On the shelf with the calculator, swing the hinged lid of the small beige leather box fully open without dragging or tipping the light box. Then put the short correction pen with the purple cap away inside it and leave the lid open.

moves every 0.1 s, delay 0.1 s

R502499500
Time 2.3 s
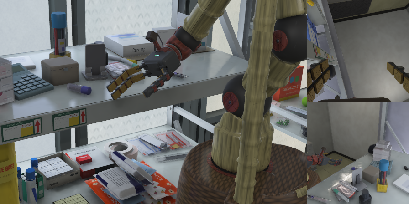C522 R488616547441537429566473430132e572515539

R502498500
Re503505496
Re505509493
Re506511492
Re504509494
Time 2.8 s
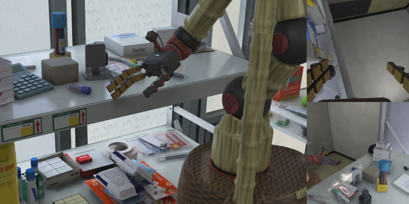C522 R488616547441537429566473430132e574517536

hold
hold
hold
hold
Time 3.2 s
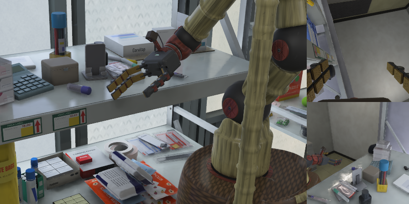C522 R488616547441537429566473430132e575519536

hold
R499495504504498502476
R495491508509496505500
R490485513515493508500
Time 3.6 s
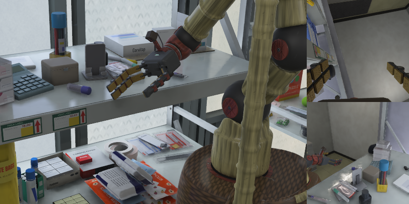C522 R487615548441539429568476431132e575518535

R486481518520491511500
R483479521524489512500
R482479522525488512500
R482479523525486512500
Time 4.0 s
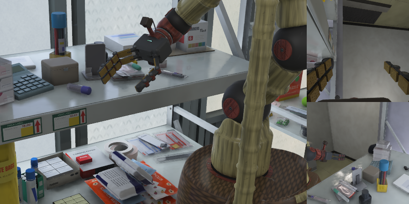C522 R480609555444550434579507439114e577518534

R481481525525485512500
R480484525524485511500
R479486526524484511500
R479487525523483510500
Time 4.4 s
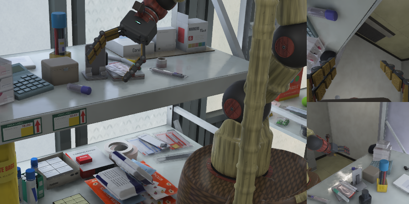C522 R471602565449563442586538466108e575517538

R479488526523482509500
R479490526523482509500
R479491526522481508500
R480492525522480507500
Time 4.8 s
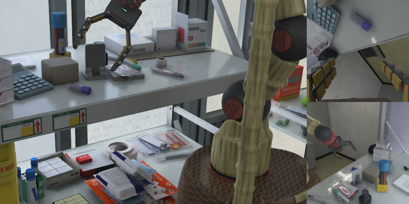C522 R462598575454574451584554504108e569516545

R480494525522479507500
R480496525521479506500
R480497524520478505500
R481498524520477504500
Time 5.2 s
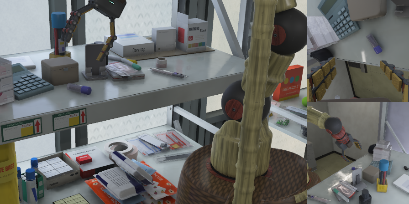C522 R452597586461584462571554545108e560515551

R481499523520477503500
R483500522519476502500
R484501520518476502500
R485503520518475501500
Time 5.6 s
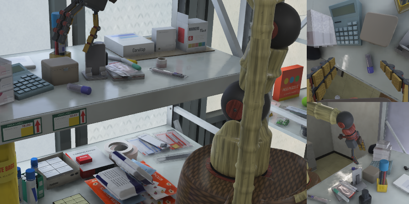C522 R444597595469591473547539579108e551516556

R485504519518475500500
R486505518517475499500
R488506516516474498500
R490507515515474497500
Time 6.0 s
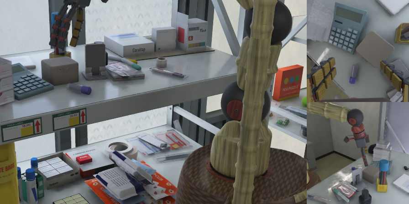C522 R437600602477596486513517598108e543518560

R491508513514474496500
R493509511514474495500
R494509509513473494500
R496509508512474494500
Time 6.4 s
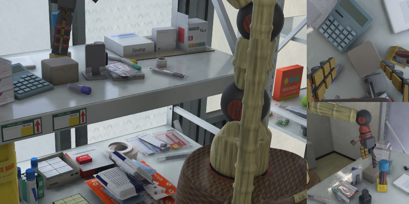C522 R433604608487599498475498597108e536520562

R497509506511476494500
R499507504509482496500
R500503503506488497500
R502501502
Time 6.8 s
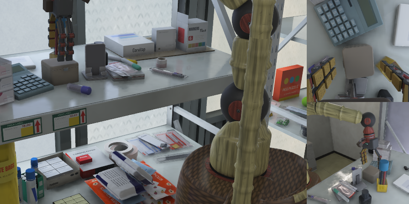C522 R431608610493599509446489584108e532521561

hold
R502499501
hold
R502498501500500500500
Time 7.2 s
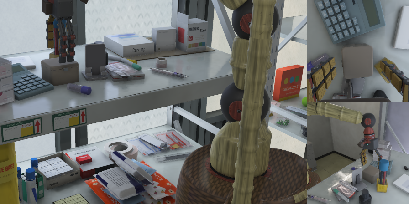C522 R431608610494599510444488582108e532521561

hold
R502501501
R502506501
R502511502
R502514502
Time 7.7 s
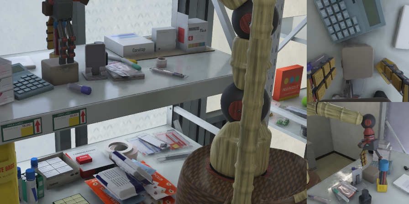C522 R431611610494599510444488582108e531522562

R502514502500501500488
R502512502
R502508501
hold
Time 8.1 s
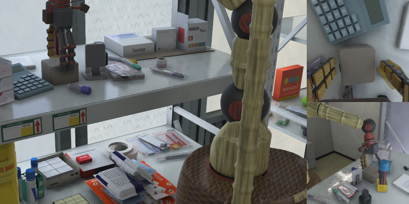C522 R431616611494599510445488582108e530523562

hold
hold
R502498501500500500482
hold
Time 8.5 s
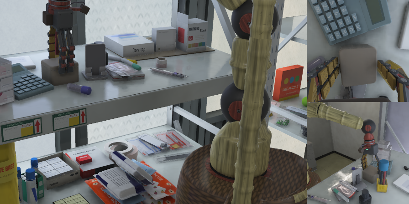C522 R431616611494599510445488582093e530523562

hold
hold
hold
hold
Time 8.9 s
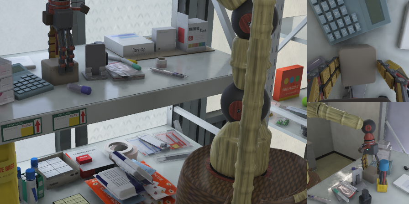C522 R431616611494599510445488582091e530523562

hold
hold
hold
hold
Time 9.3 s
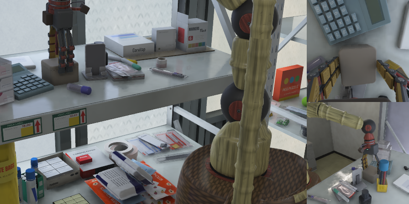C522 R431616611494599510444488582090e530523562

hold
R502502500
R502505500
R502508501499500500500
R502510501498500499500
R502509500496500498500
R502508499494500497500
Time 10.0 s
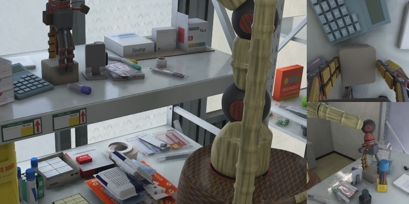C522 R431616611494599510444488582090e529523563

R503507499492500495500
R503506499490500494500
hold
R503509499495500497500
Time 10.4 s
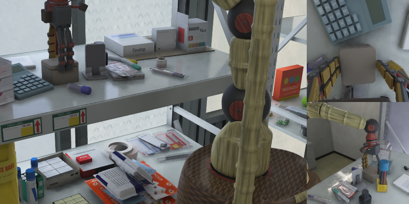C522 R431615611499600503444497583090e526524565

R503509498
hold
R503508499
R502505500493499496500
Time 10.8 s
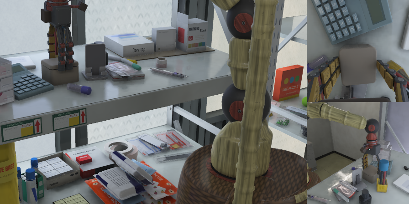C522 R431615611499600502444497583090e526524565

R502502501490499494500
R501500503489500493500
R501499502489500493500
R502498501489500493500
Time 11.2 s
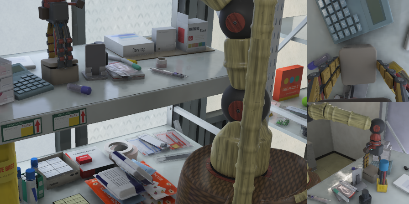C522 R430614612506599491444511582089e519527571

R503497501489500493500
R503497500490500493500
R502497501492500494512
hold
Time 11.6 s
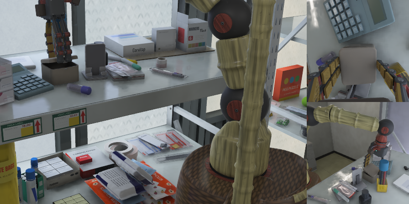C522 R430612612514597479446526580089e513531576

hold
hold
hold
hold
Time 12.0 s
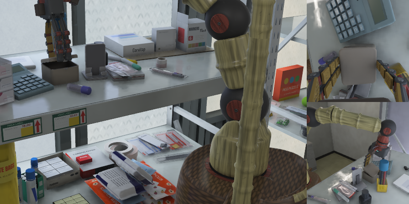C522 R430612612515596478446527580089e512532577

hold
hold
hold
hold
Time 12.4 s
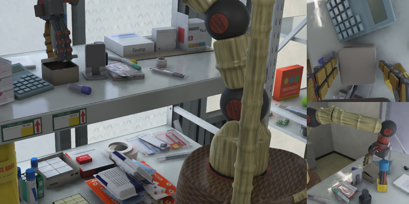C522 R430613612516596477446528580102e512532577

hold
hold
hold
hold
hold
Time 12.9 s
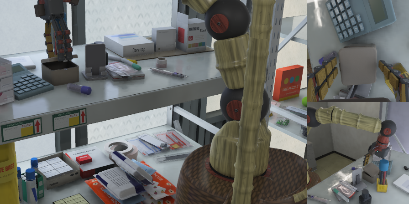C522 R430613612516596477446528580102e512532577

hold
R503497500
R504497500
hold
hold
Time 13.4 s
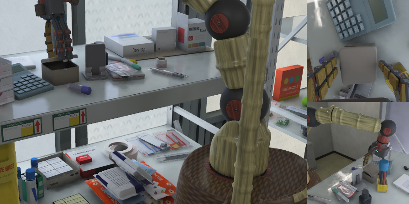C522 R431612612516596477446528580102e512532577

hold
R500491501501500501500
R500484501504500503500
R506479494511500507500
R514481484517500511460
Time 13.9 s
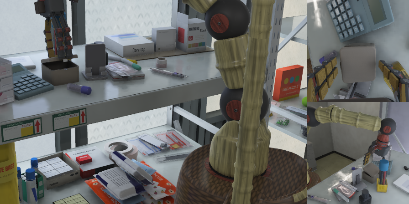C522 R430609613513597481445523581102e517528573

R521483473521500515460
R523488469523500515460
R521494471523500515500
R516498476522500515460
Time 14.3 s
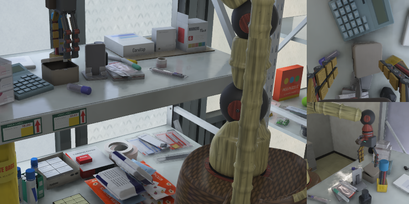C522 R438603602493599512445486582097e544517554

R512503483522500515460
R510505488522500514460
R508509491522500515460
R506511494522500515460
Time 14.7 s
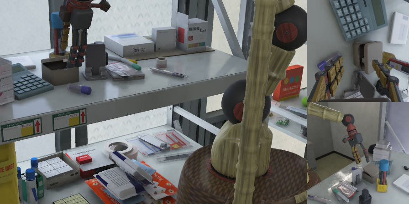C522 R443605595472586542451450571064e564518547

R504514497521500514460
R502514500520500513460
R501511501515500510460
R501506501510500507500
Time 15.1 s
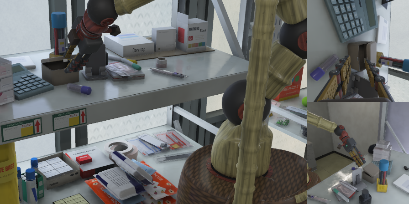C522 R444612594457564564464423552028e569525546

R501501502
hold
R503498501500500501500
R503499501
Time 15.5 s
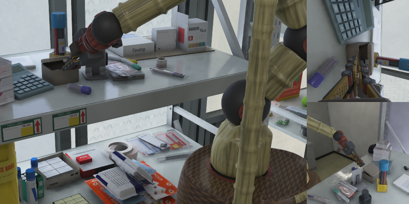C522 R443613594454558568467418547000e570526546

R502499501500500500500
R502498501
hold
hold
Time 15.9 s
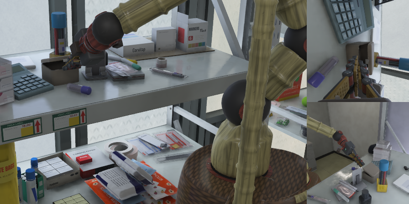C522 R444613594454557568467418547000e570526546

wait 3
R502498501
hold
hold
R502499501
R500502505
R497507512
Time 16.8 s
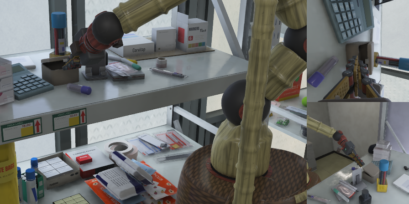C522 R443613595454558568467418547000e569526546

R495509515
R494507514
R496501509
R499497506
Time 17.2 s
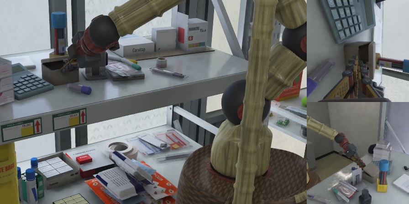C522 R440617600454558568467418548000e565527546

R500492504
R500488504
R500486504
R499486504
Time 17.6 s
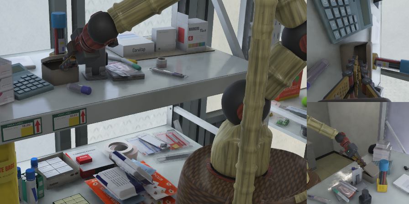C522 R440613601454558568467418547000e565526546

R499487504
R499486505
R499491505
R500501504
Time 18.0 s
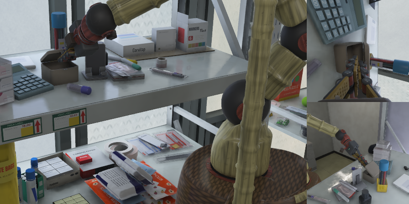C522 R438609603454558568467418548000e566525546

R499509505
R498514507
R497514508
R498511506
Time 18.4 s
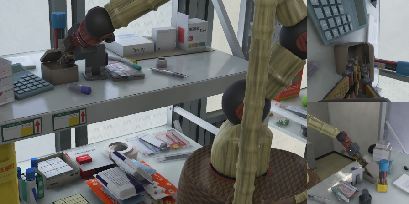C522 R437614605454558568467418548000e562526547

R500505504500500500510
R502500502
R502496501500500501518
R502494501
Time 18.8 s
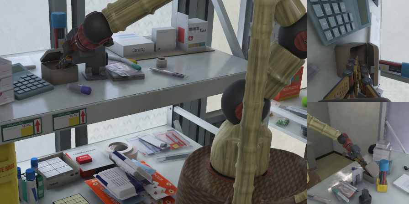C522 R436615606454558568468418548000e561527547

R501493502500500500527
R501493503
R500494503499500499523
R500496503
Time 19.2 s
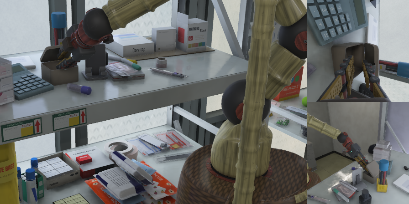C522 R436613607454558568467418548029e561526547

R500496504498500499516
R499496504497500498500
R499495505496500498516
R499495505496500498500
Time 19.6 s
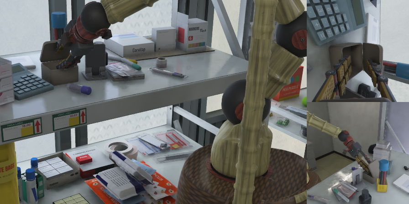C522 R435611608456562565465421551050e560524547

R499495506496500497513
R499495506496500497500
R499496506496500497515
R499497506496500497500
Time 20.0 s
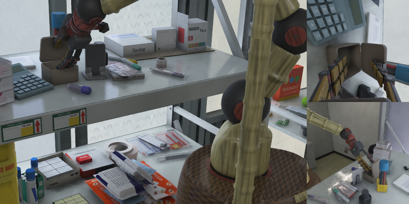C522 R434610610459567561462426556067e557522548

R498497507495500497515
R498497507495500497500
R497498508495500497515
R498499507496500497500
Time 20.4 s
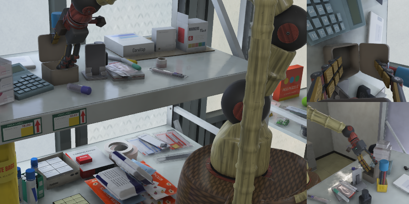C522 R432610613462574556459432561085e553520549

R498499507496500498512
R499499505497500498500
R500499503498500499500
hold
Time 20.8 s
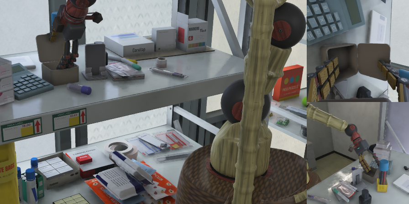C522 R430610614465577553456437564097e550519551

R502498501
R502498501
hold
R503494500500500500460
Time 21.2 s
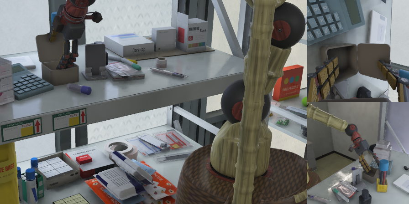C522 R430610615464577553457436564097e550519551

R505486497499500500460
R511479487497503501460
R520478473493507501500
R524483467490510501500
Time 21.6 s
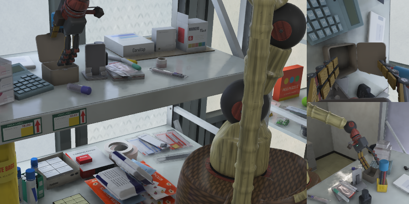C522 R434604609466579551460439568094e556517549

R522491470487512501460
R515499479485514501462
R509503486485514501500
R508505490486515501500
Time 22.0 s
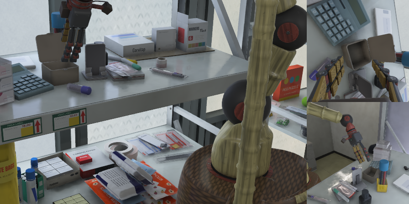C522 R441602599473587541475452584062e559516548

R509504489486515501500
R511503487486515500500
R511502487487515499500
R509503489488516498500
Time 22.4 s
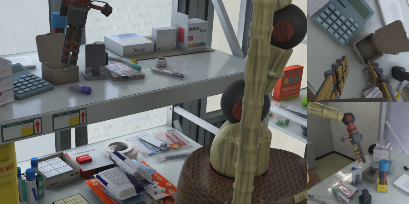C522 R444604594481594529495469595050e557515548

R507503491488516498500
R506503493488516498500
R506502494489516497500
R507501493489516497500
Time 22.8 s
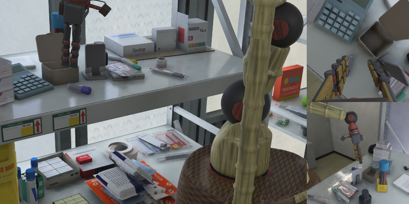C522 R446605590490598517516485597050e553515550

R507501493489516497500
R506506494490516496500
R505514496491515496500
R503520497492513497500
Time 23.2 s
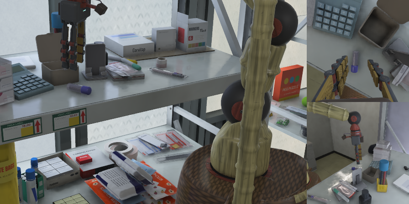C522 R448609588498600505538496593050e548516552

R503521499495509498500
R503515500497504499500
R503507500
R502500500500500500500
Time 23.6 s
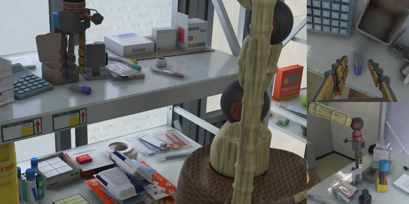C522 R448616587500600500545500589050e545517554

hold
hold
R501505501500500500494
R502511501
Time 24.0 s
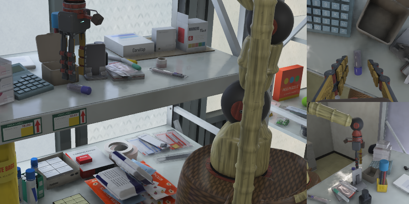C522 R448616587500600500545500589050e544517554

R502517501
R501518501
R502517500500501500486
R502512500
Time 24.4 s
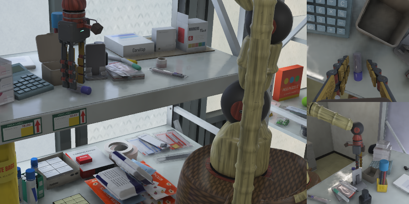C522 R448624587501600500546500589041e542519555

R502506500
hold
hold
R502498501500500501488
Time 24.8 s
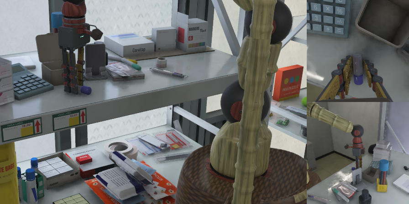C522 R448626587501600500546500589030e541519555

R502498501
hold
hold
hold
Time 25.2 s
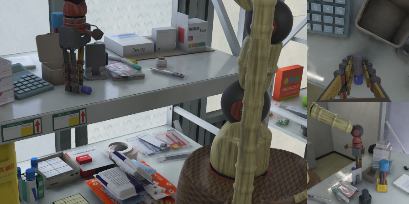C522 R448626587500600500546500589023e542519555

R501498500500500500493
R502498500500500500504
hold
hold
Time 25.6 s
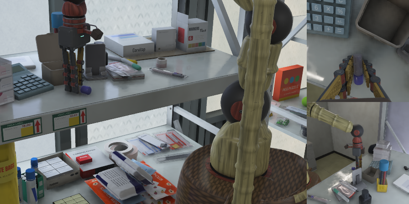C522 R448626587500600500546500589023e542519555

hold
hold
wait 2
R502489501500499500500
R502478501500498500500
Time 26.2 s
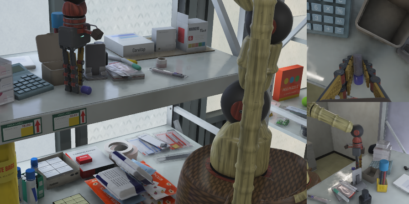C522 R448625587500600500546500589023e542519555

R501462502500496500500
R500454503500493500500
R496458508500487500500
R493472513500483499500
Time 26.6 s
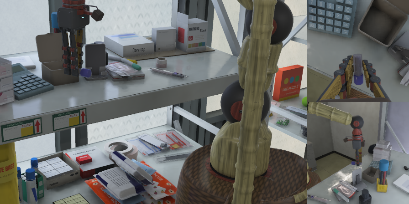C522 R447608588500600500536500593023e545516554

R490487516500481499500
R488496518500480500500
R489500517500480500500
R491498516500480500500
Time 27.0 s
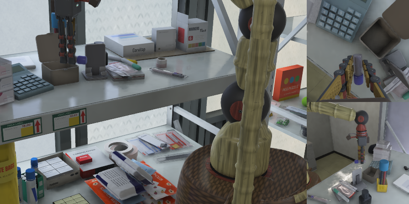C522 R442606595501600499509501600023e538517557

R491497516501480501500
R491498516501480501500
R490499516501481500500
R490499516500481500500
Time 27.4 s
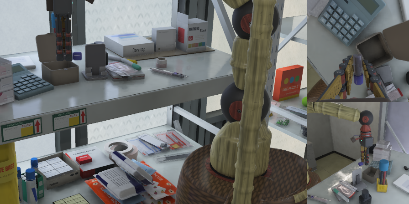C522 R437606601501600500480500598023e533519560

R489499517500480500500
R490499517500480500500
R490499516501481501500
R492501514501483501500
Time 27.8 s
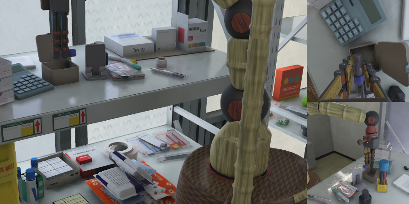C522 R431606608501600500454501589023e527521564

R496508509501488500500
R498513505500494500500
R500511502
hold
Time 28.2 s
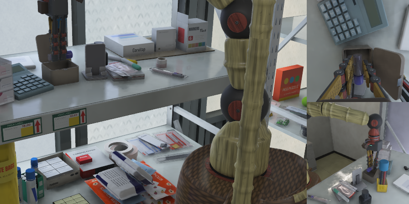C522 R430611610501600500444501583023e524523566

hold
hold
R502504499
R502512499
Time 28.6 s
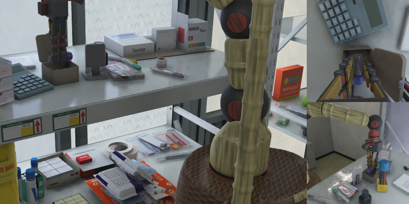C522 R430611610500600500444500583023e524523566

R501519499
R501521500
R502522500
R502519501
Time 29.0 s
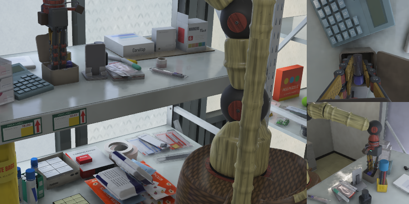C522 R430621610501600500444501583023e523525567

R502513501
R502508500
R502504500
hold
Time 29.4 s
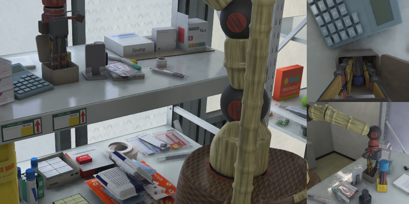C522 R430625610500600500444500583023e522526567

hold
hold
R502498501500500500510
R502498500500500500508
R502498500
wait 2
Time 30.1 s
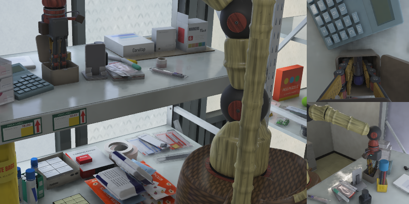C522 R430625610501600500444500583026e522526567

hold
R502494501
R502486501
R502474500
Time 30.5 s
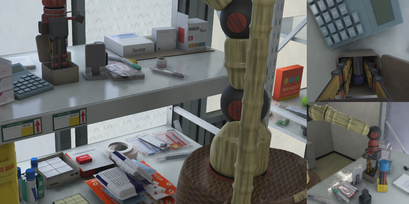C522 R430624610501600500444500583031e522525567

R502463500
R505459496502500502529
R510462489507500505500
R515472480511500507500
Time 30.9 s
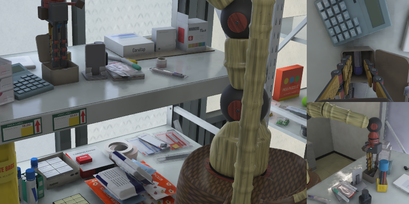C522 R430610609499600502444498583031e529521563

R518480474514500509500
R520488472515500510500
R519490473515500510500
R518491475514500509500
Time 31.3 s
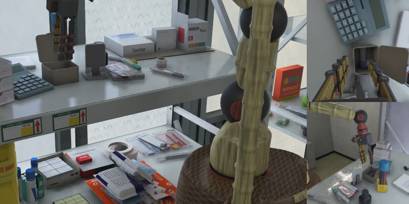C522 R437603598485596522446473580057e549515551

R516491477513500509500
R514493481511500508500
R511494486508500506500
R507496492505500503500
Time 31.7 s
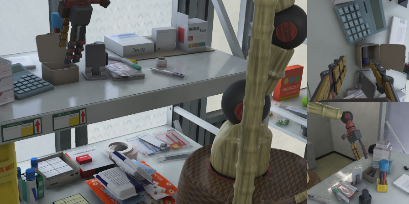C522 R443600589474588539451453573060e564515546

R504497497
hold
hold
hold
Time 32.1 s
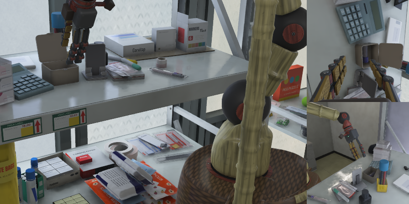C522 R444599588472586542451450572060e565515546

hold
hold
hold
hold
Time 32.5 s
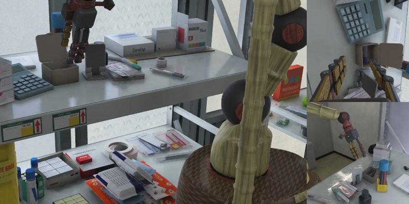C522 R444599588472587542451450572060e566515546

hold
hold
hold
hold
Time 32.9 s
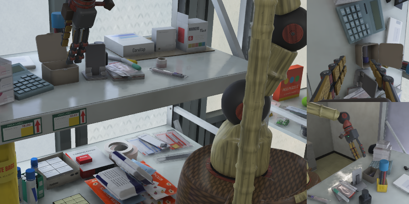C522 R444599588472587542451450572060e565515546

hold
hold
hold
hold
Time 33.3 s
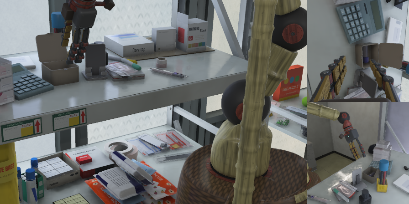C522 R444599588472587542451450572060e565515546

done
